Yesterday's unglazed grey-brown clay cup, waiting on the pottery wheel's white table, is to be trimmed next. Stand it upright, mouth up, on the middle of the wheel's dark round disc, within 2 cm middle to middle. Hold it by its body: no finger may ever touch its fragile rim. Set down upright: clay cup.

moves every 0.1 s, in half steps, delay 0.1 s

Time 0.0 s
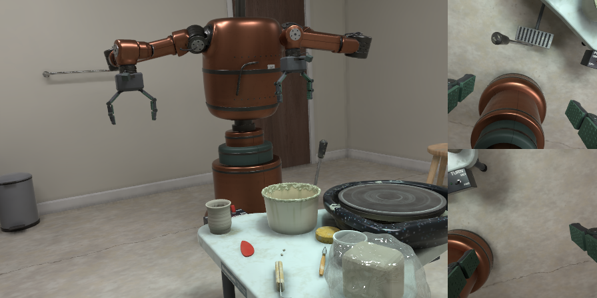C510 R414526578500600500408500460138e381457661 L575520619500600500408500460138e656466656

hold
R500502500 L500498500
R500508500e502514500 Le502502496
R500516500e504526500 Le502508492
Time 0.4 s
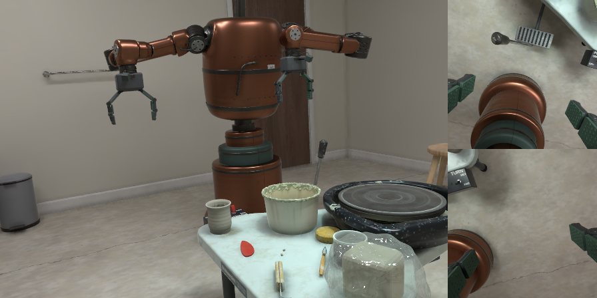C510 R414526578500600500408500460138e381457661 L575520619500600500408500460138e656466656

R500524502e504538500 L500498502e504514486
R500532500e504544500 Le504518482
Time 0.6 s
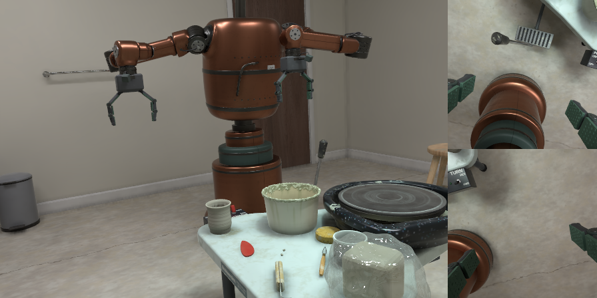C510 R414527578500600500408500460138e381459661 L575520619500600500408500460138e656467655

R500538500e506550500 Le506520478
R500542500e506552500 Le506522474
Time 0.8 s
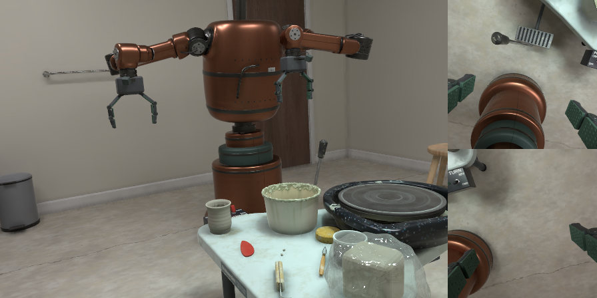C510 R414530578500600500408500460138e382463662 L575519620500600500408500460138e656468654

R500546500e506554500 Le504524472
R500548502e506556500 Le504524470
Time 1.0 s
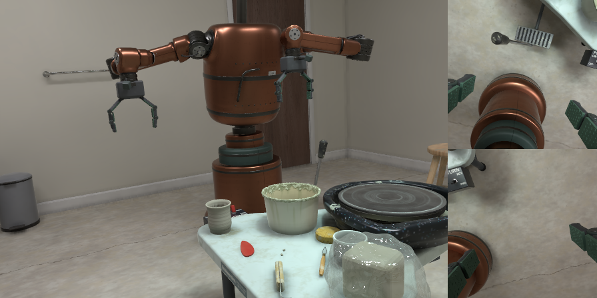C510 R414534578500600500408500460138e382468662 L575519619500600500408500460138e657470652

R502546502e506554500 Le504522470
R502544502e506552500 Le504522472
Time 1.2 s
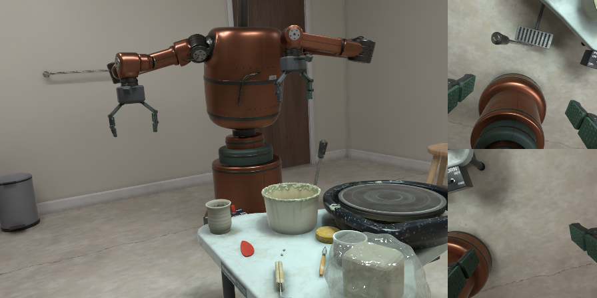C510 R414537578500600500408500460138e383473662 L575519620500600500408500460138e657473649

R500540500e506546500 Le502520474
R500534500e506540500 L500500500e502516478
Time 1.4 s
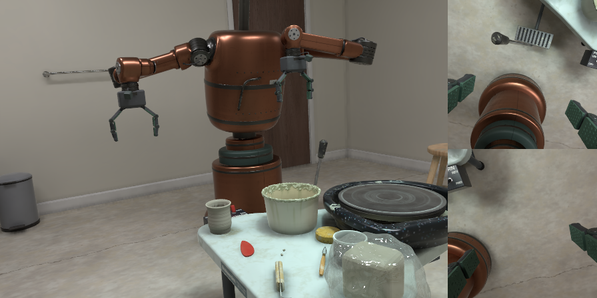C510 R414542578500600500408500460138e384477662 L575519620500600500408500460138e658475647

R500526500e504534500 L500502500e502512480
R500518502e504526502 Le502510486
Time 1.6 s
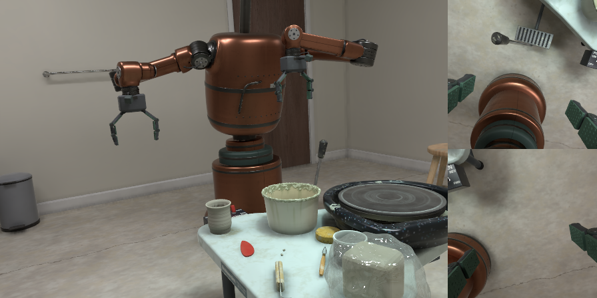C510 R414546578500600500408500460138e384481662 L575519619500600500408500460138e658476645

Re502516504
L500500500
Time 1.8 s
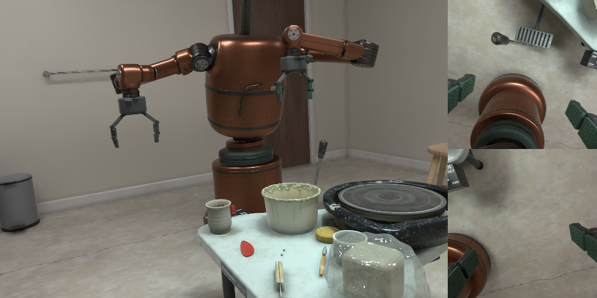C510 R414548578500600500408500460138e384484663 L575520619500600500408500460138e658477643

R500500500
hold
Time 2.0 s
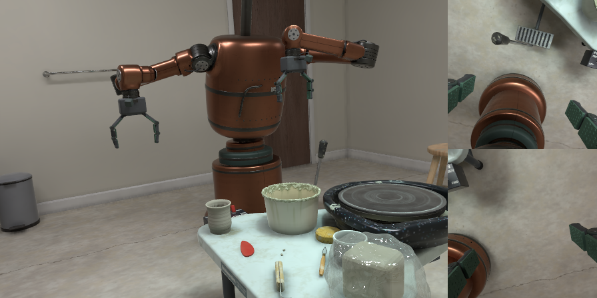C510 R414548578500600500408500460138e385485663 L575519619500600500408500460138e658477643

hold
hold
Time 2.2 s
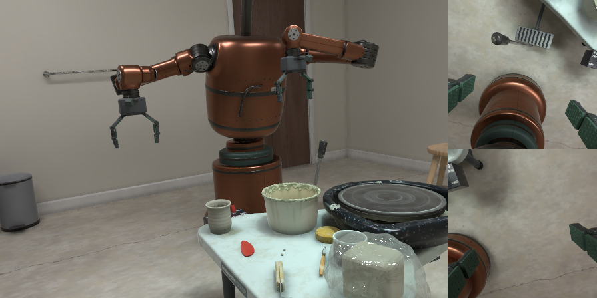C510 R414548578500600500408500460138e385485663 L575519619500600500408500460138e658477643

R520510490496500498500
R542522476492500496500
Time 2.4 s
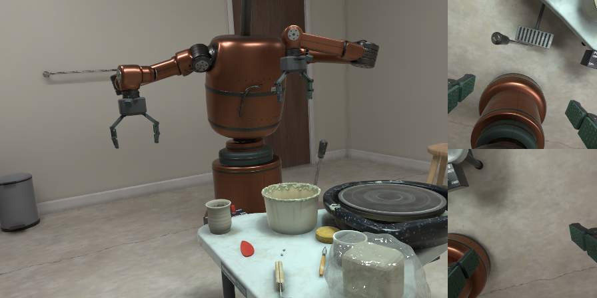C510 R414548578500600500408500460138e385485663 L575520619500600500408500460138e658477643

R568538460484502494500
R584546450478502492500
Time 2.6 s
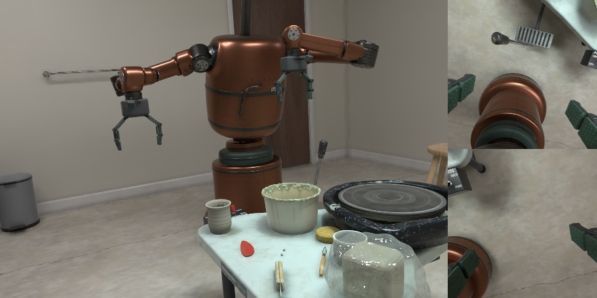C510 R418551575501600497408500460138e385486661 L575520619500600500408500460138e658477643

R596552444470504490500
R600556440466504486500
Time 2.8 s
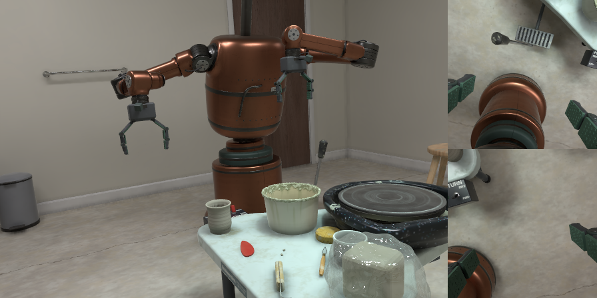C510 R426555571503599490408499461138e386489659 L575520619500600500408500460138e658477643

R602558438462504484500
R604556438458504482500
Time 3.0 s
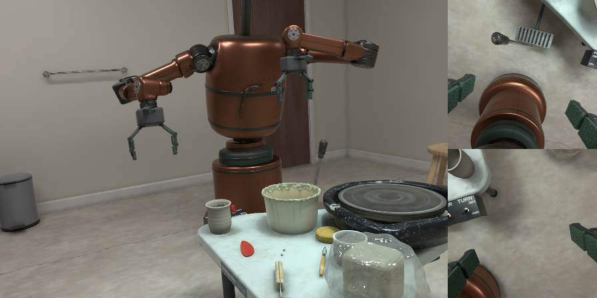C510 R435560565507598480407499463138e388494657 L575520619500600500408500460138e658477643

R604556440456504482500
R604554440456504482500e564620526
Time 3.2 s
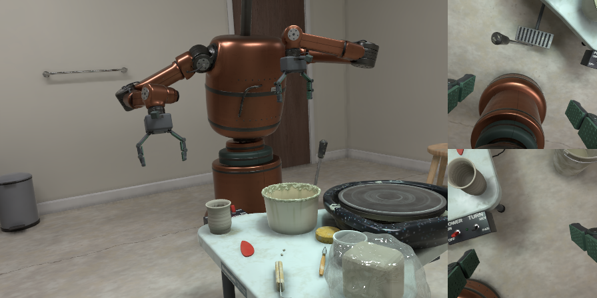C510 R444565559511594468407499464138e391502657 L575520619500600500408500460138e658477643

R604556438456504484500e578626528
R604554438458504484500e592628528
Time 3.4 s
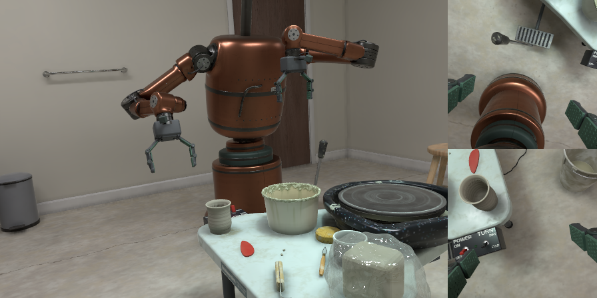C510 R453570554515589456406499465138e396512659 L575520619500600500408500460138e658477643

R604554440458502484500
R604554442462502486500
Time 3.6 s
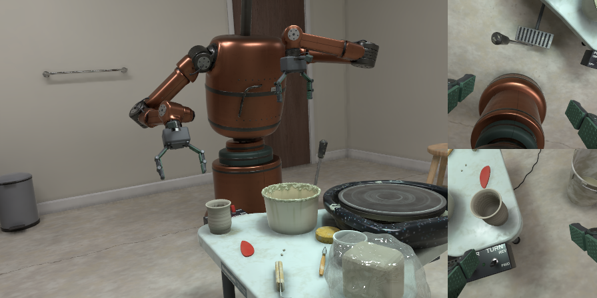C510 R462575548519582446406499467138e403523661 L575520619500600500408500460138e658477643

R598552446466502488500
R590548450472502490500
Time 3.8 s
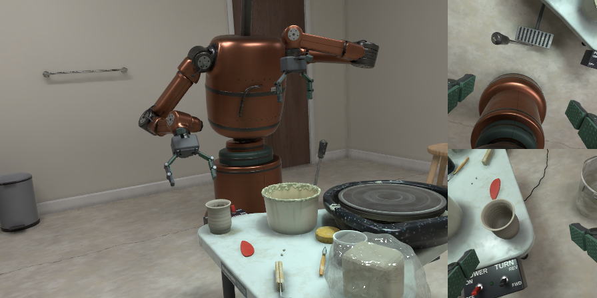C510 R471580543522574437406499467138e412534662 L575520619500600500408500460138e658477643

R574540458480502492500
R558532466486502494500
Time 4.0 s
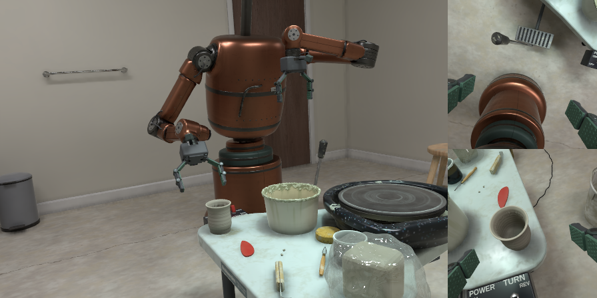C510 R477584539523570432405499468138e422541663 L575520619500600500408500460138e658477643

R536520480490502496500
hold
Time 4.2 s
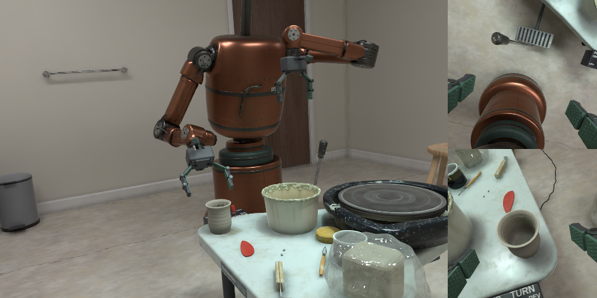C510 R484587535524566428405500468138e429546662 L575520619500600500408500460138e658477643

hold
R498500500500500500500
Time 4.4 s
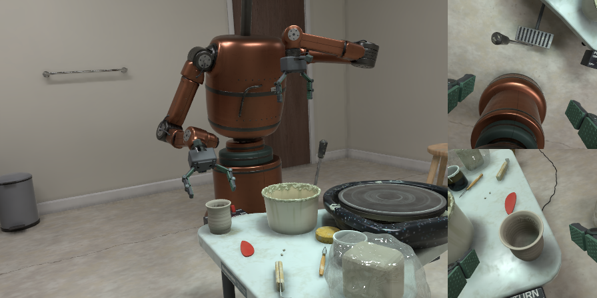C510 R485588534524564427405500469138e432547663 L575520619500600500408500460138e658477643

hold
hold
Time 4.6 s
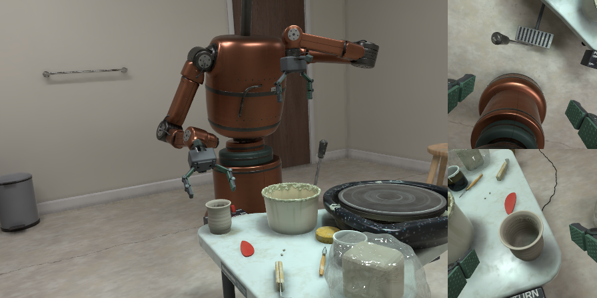C510 R485588535524564427405500469138e432547663 L575520619500600500408500460138e658477643

R504518492
R508538482
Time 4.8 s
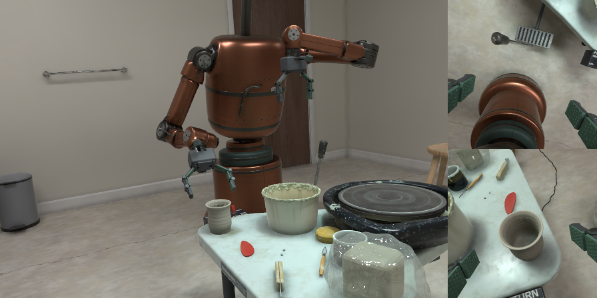C510 R485588534524564427405500469138e432547663 L575520619500600500408500460138e658478643

R512562474
R512572470500500500460
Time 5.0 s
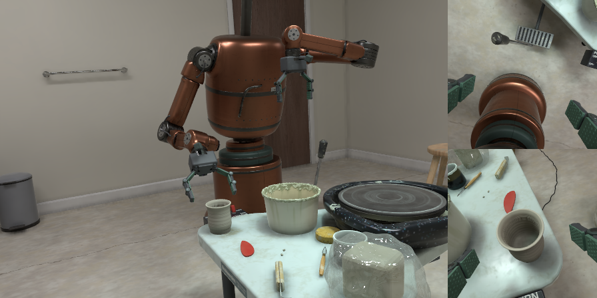C510 R486592532524564427405500468138e433548662 L575520619500600500408500460138e658477643

R512570472500500500460
R510562474500500500460
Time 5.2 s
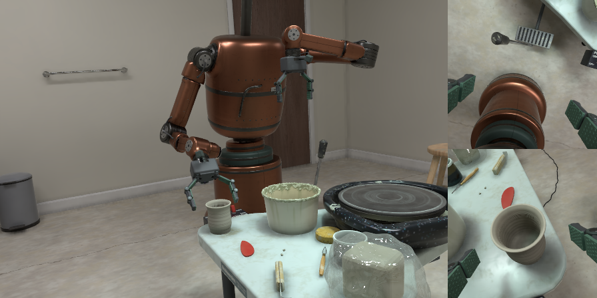C510 R487599530524564427405500468134e436550660 L575520619500600500408500460138e658478643

R508548480500500500460
R506536486500500500465
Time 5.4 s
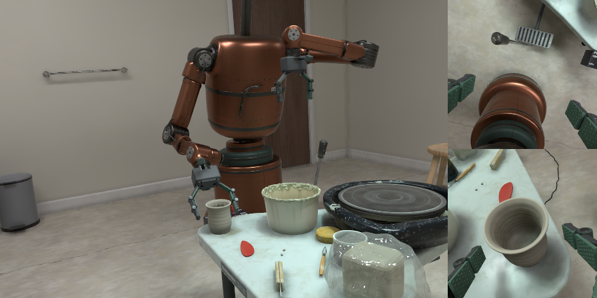C510 R488605527524564427405500468119e439551658 L575520619500600500408500460138e658478643

R504520494
R500510498
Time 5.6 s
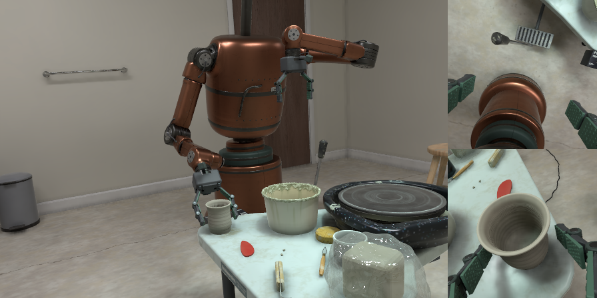C510 R488608526524564427405500468100e441552656 L575520619500600500408500460138e658477643

hold
R500500500500500500482
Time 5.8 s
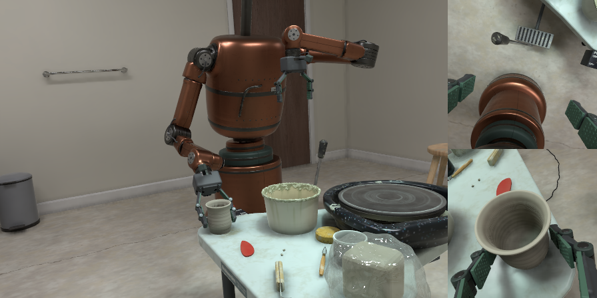C510 R489608526524564427405500468088e442552656 L575520619500600500408500460138e658477643

R500498500
hold
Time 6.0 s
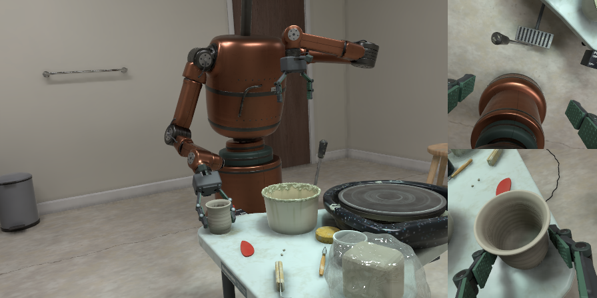C510 R489608526524564427405500468081e442552656 L575520619500600500408500460138e658477643

hold
hold
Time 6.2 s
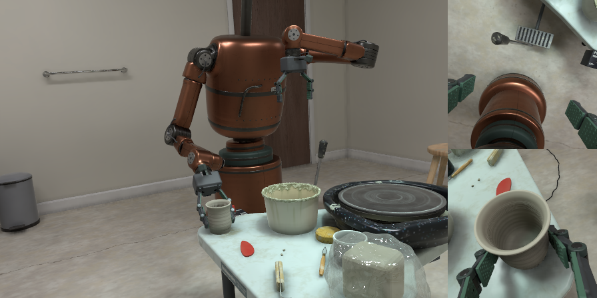C510 R489608526524564427405500468078e442552656 L575520619500600500408500460138e658478643

hold
R500496500
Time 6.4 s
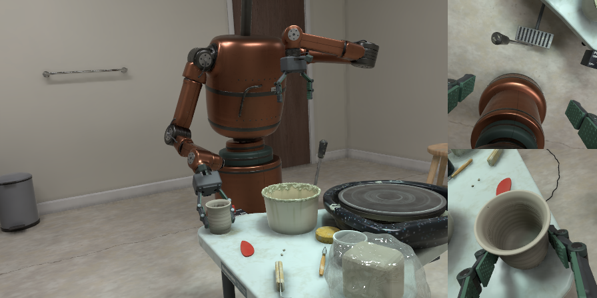C510 R489608526524564427405500468078e442552656 L575520619500600500408500460138e658478643

R500478500
R500456500
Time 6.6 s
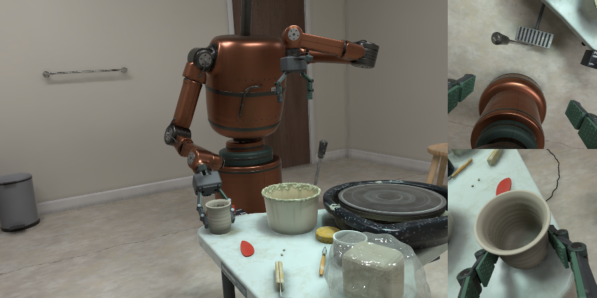C510 R489608526524564428405500468078e442552656 L575520619500600500408500460138e658478643

R500426500
R504404500
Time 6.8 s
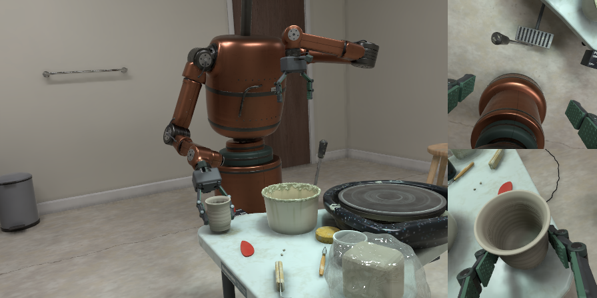C510 R489604526524564427405500468078e441551656 L575520619500600500408500460138e658478643

R510384498
R518376498
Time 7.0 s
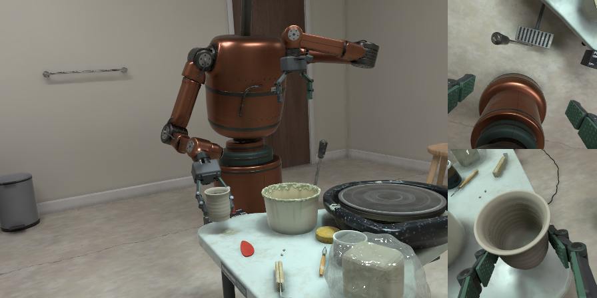C510 R489595526524564427405500468078e438550655 L575520619500600500408500460138e658477643

R532378496
R546392496
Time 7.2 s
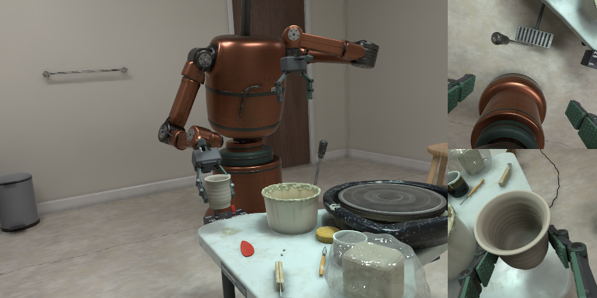C510 R490587526524564427405500468078e436549653 L575520619500600500408500460138e658477643

R554416496
R554440496
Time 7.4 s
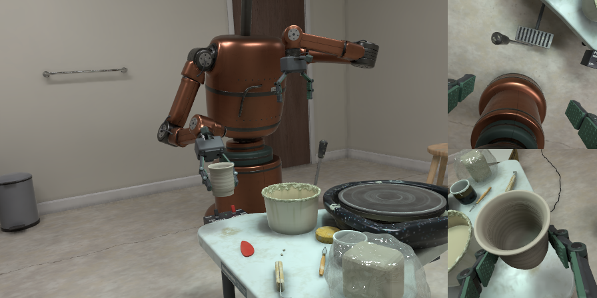C510 R495574525524565428405500468078e435548650 L575520619500600500408500460138e658477643

R538466498
R520484498
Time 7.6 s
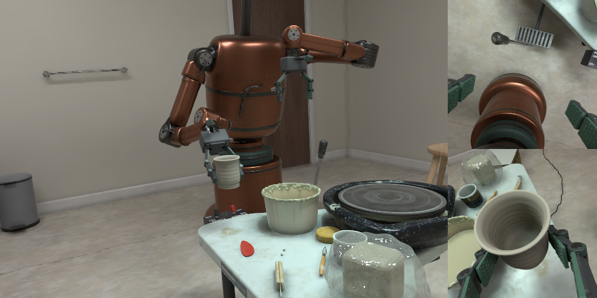C510 R499570525524565428405500468078e438549646 L575520619500600500408500460138e658478643

hold
hold
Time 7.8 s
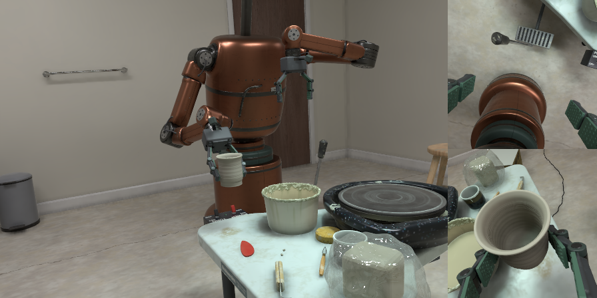C510 R501569525524565428405500468078e439549645 L575520619500600500408500460138e658478643

hold
R524498498
R552496496500498500500e528508478
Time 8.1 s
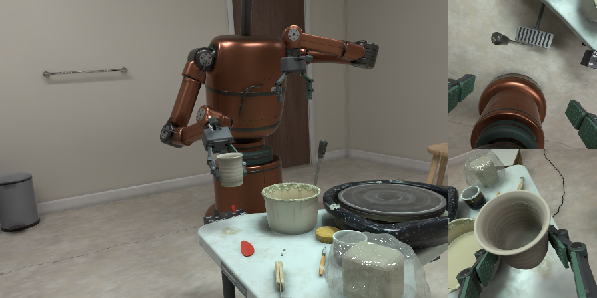C510 R501569525524564427405500468078e439549645 L575520619500600500408500460138e658478643

R590494494500496500500e552512464
R610494492500494500500
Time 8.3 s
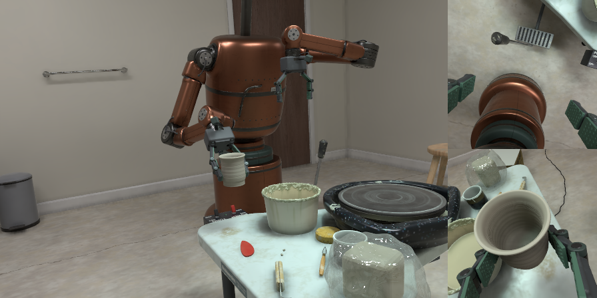C510 R505569524525564428405500468078e442550643 L575520619500600500408500460138e658478643

R624494490500492498500
R628492490500490498500
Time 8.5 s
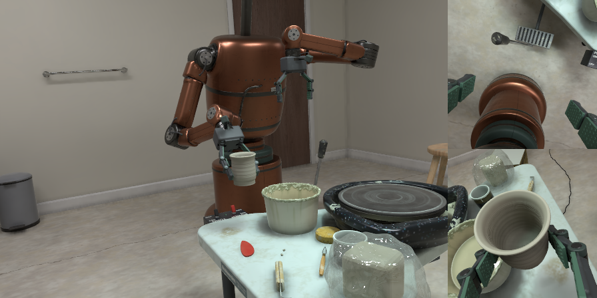C510 R511568524525565428406500467078e447551640 L575520619500600500408500460138e658477643

R630494490500488500500
R632494490498488500500
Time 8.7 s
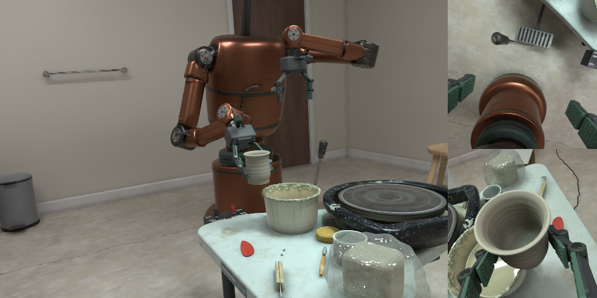C510 R525568522528565429407501464078e455552635 L575520619500600500408500460138e658477643

R632494490498488500500
R632494490500488498500
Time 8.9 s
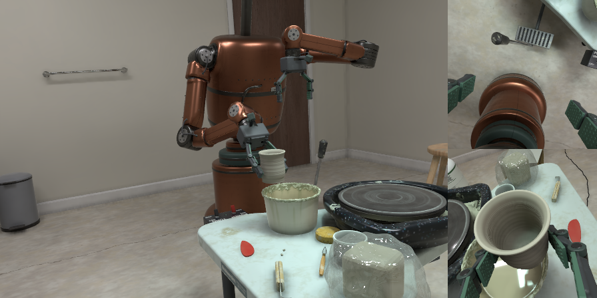C510 R537568521530565430408500461078e462552631 L575520619500600500408500460138e658477643

R632496492500488498500
R632496492500488498500
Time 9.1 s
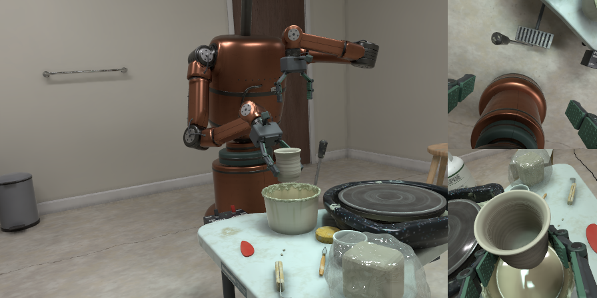C510 R549567520533564431410500457078e470552627 L575520619500600500408500460138e658477643

R630498492500486500500
R630498490500486500500e580474456
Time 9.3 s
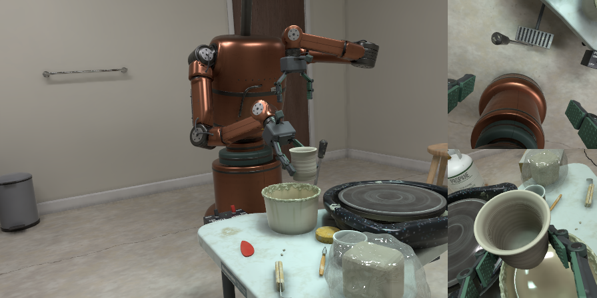C510 R558567519535564432411500455078e478551624 L575520619500600500408500460138e658477643

R630500490500488500500e580470458
R630500490498488498500
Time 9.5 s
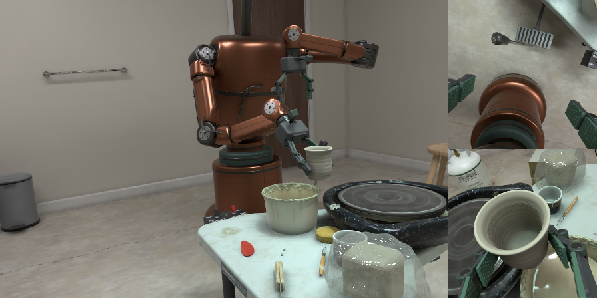C510 R573567518538565434413500450078e486548620 L575520619500600500408500460138e658477643

R630502490498488498500
R630506492500490500500
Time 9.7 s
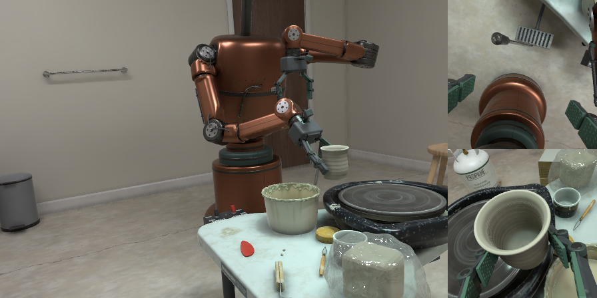C510 R585568517540564435415500447078e493546616 L575520619500600500408500460138e658477643

R628510492500490500500
R624514492500492500500
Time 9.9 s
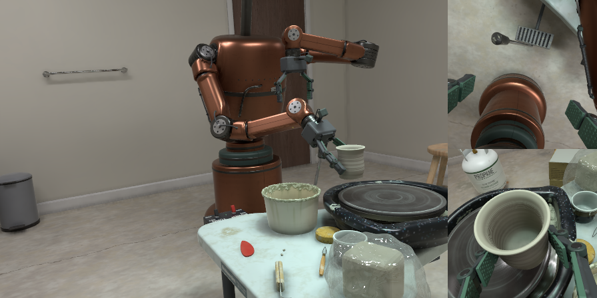C510 R597568516543564436417500444078e502542613 L575520619500600500408500460138e658477643

R612522492500494498500
R598532494500496498500
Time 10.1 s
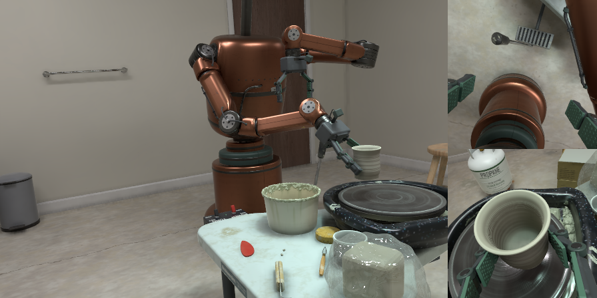C510 R608570515544564437418500442078e511537611 L575520619500600500408500460138e658477643

R570546496
R546554498
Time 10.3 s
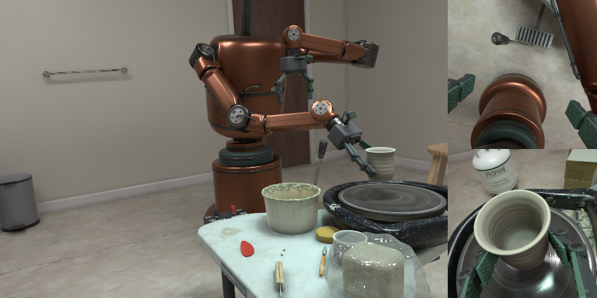C510 R618572514545564438419500441078e519532610 L575520619500600500408500460138e658477643

R522556498
R508550500
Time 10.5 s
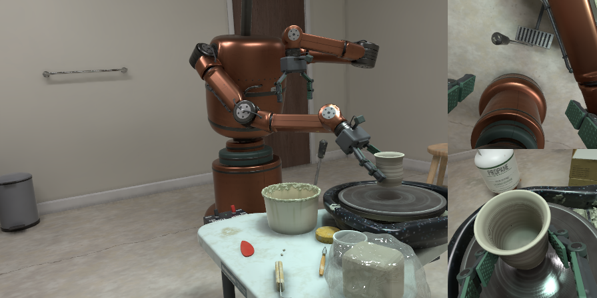C510 R623577514545564438419500441078e525529610 L575520619500600500408500460138e658477643

R498538500
R498526500
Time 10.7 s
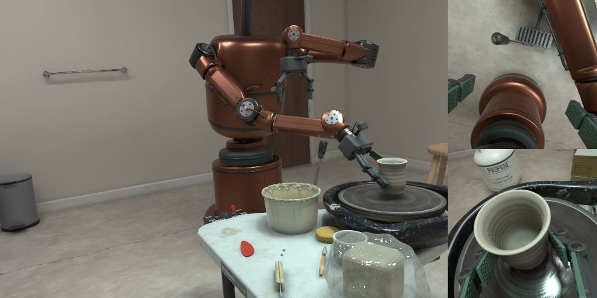C510 R625582513545564438419500441078e527527610 L575520619500600500408500460138e658477643

R498514500
hold
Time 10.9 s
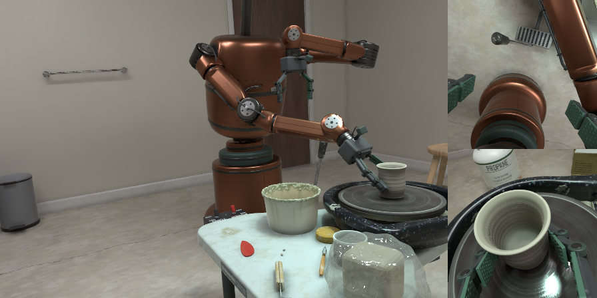C510 R624585513546564438419500441078e528527611 L575520619500600500408500460138e658477643

R498500502
hold
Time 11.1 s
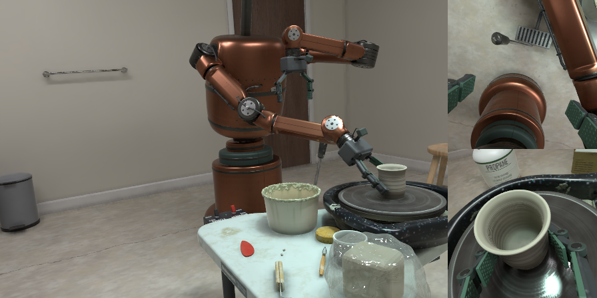C510 R624586513546564438419500441078e528527611 L575520619500600500408500460138e658477643

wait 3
R500496500
hold
hold
R500498500500500500513
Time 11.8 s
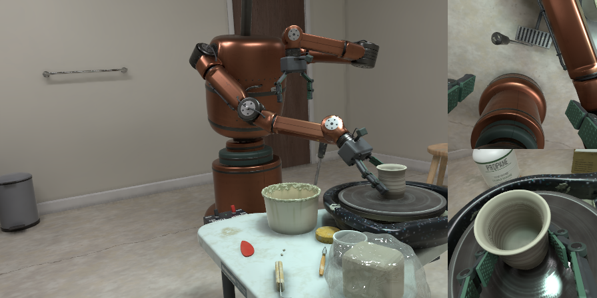C510 R624586513546564438419500441078e528527611 L575520619500600500408500460138e658478643

R500500500500500500521
hold
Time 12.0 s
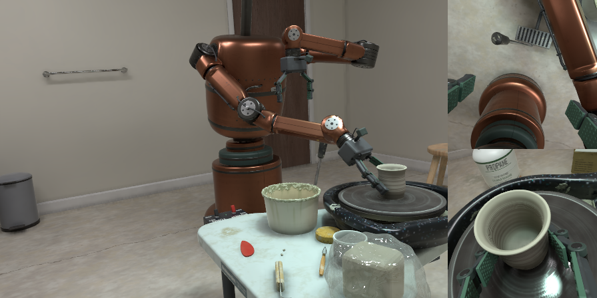C510 R624586513546564438419500441080e528527611 L575520619500600500408500460138e658478643

hold
hold
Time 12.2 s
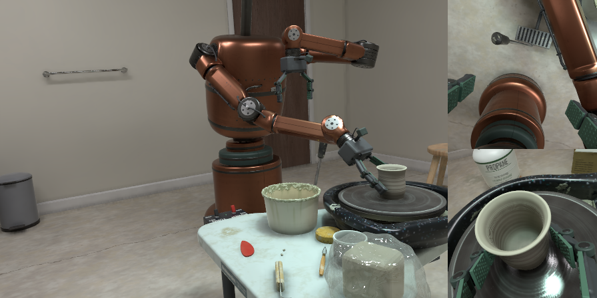C510 R624586513546564438419500441090e529526611 L575520619500600500408500460138e658477643

hold
hold
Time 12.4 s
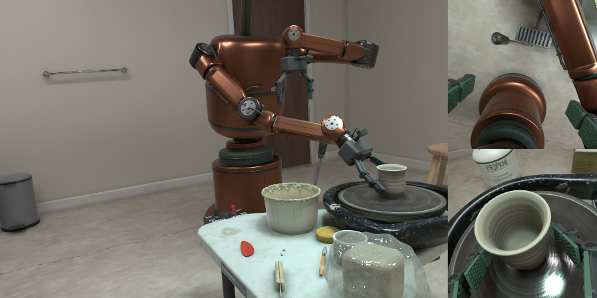C510 R624586513546564438419500441099e529527611 L575520619500600500408500460138e658478643

R498498502500500500539
R492490508
R486480518
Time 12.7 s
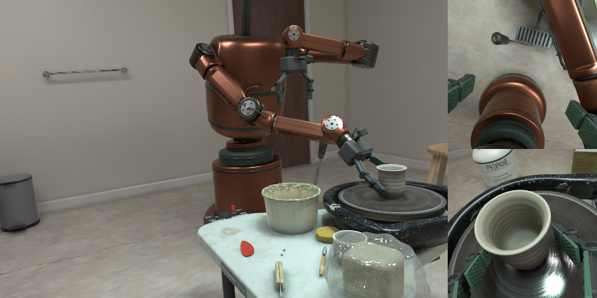C510 R624586513546564438419500441100e528527611 L575520619500600500408500460138e658478643

R476464530
R470452542e442550518
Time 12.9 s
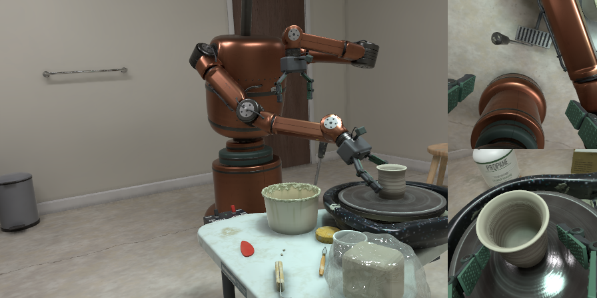C510 R623584515546564438419500441114e526529611 L575520619500600500408500460138e658478643

R462436548
R458424554
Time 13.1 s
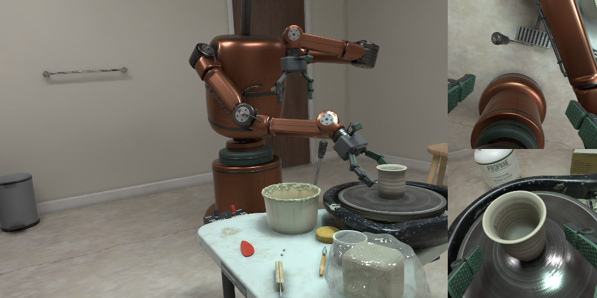C510 R621580518546564438419501441131e521533613 L575520619500600500408500460138e658478643

R458412554
R462406550
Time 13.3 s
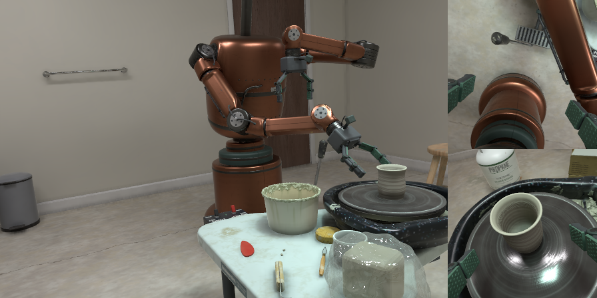C510 R617574523546564438419501441138e516538615 L575520619500600500408500460138e658478643

R470408542
R474416532
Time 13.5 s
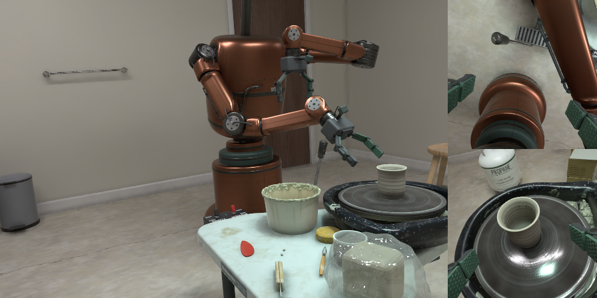C510 R614566528546564438420501441138e512541617 L575520619500600500408500460138e658478643

R482428524
R486442518
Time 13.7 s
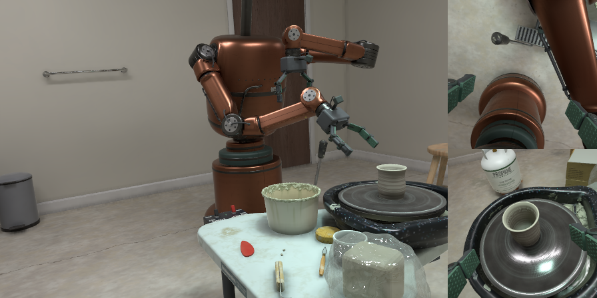C510 R611558531546564438420501441138e510542618 L575520619500600500408500460138e658478643

R494462510
hold
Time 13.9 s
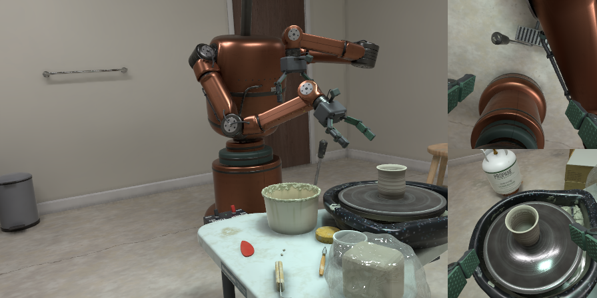C510 R610552533546564438419501441138e510542618 L575520619500600500408500460138e658478643

hold
R500498500
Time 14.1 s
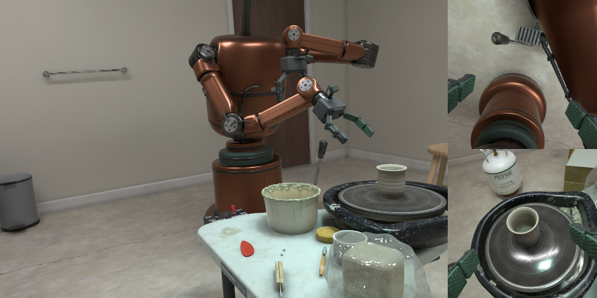C510 R609550534546564438419500441138e511542618 L575520619500600500408500460138e658478643

hold
hold
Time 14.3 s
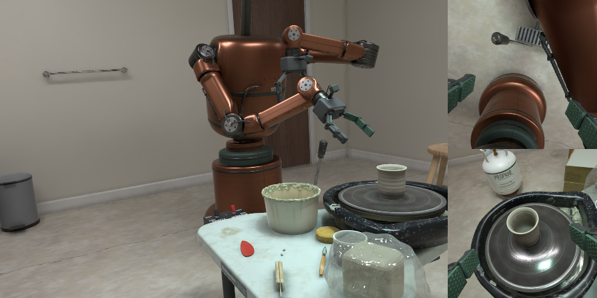C510 R609550533546564438419500441138e511542618 L575520619500600500408500460138e658478643

hold
hold
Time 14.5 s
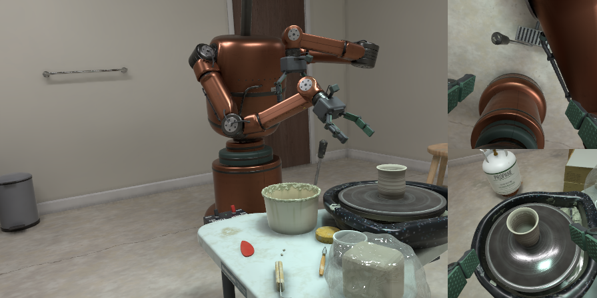C510 R609550533546564438419500441138e511542618 L575520619500600500408500460138e658478643

hold
hold
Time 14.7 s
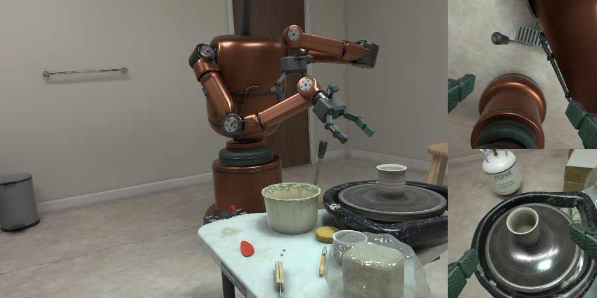C510 R609550533546564438419500441138e511542618 L575520619500600500408500460138e658478643

hold
hold
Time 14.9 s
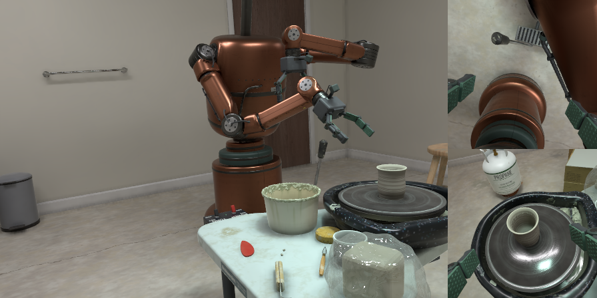C510 R609550533546564438419500441138e511542618 L575520619500600500408500460138e658478643

hold
hold
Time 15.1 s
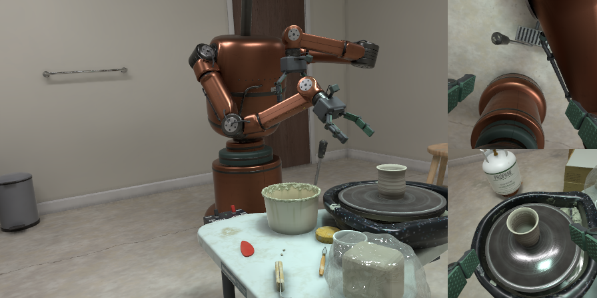C510 R609550533546564438419500441138e511542618 L575520619500600500408500460138e658478643

hold
hold
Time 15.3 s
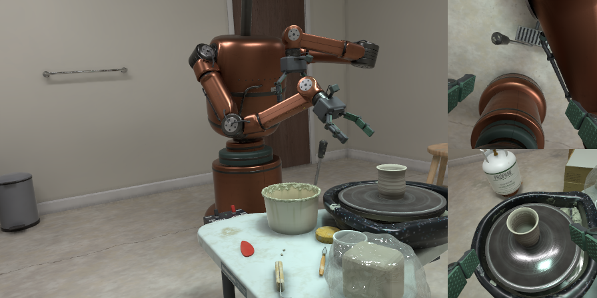C510 R609550533546564438419500441138e511542618 L575520619500600500408500460138e658478643

hold
hold
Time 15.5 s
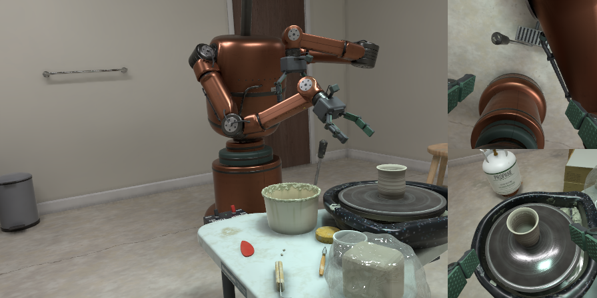C510 R609550533546564438419500441138e511542618 L575520619500600500408500460138e658478643

done
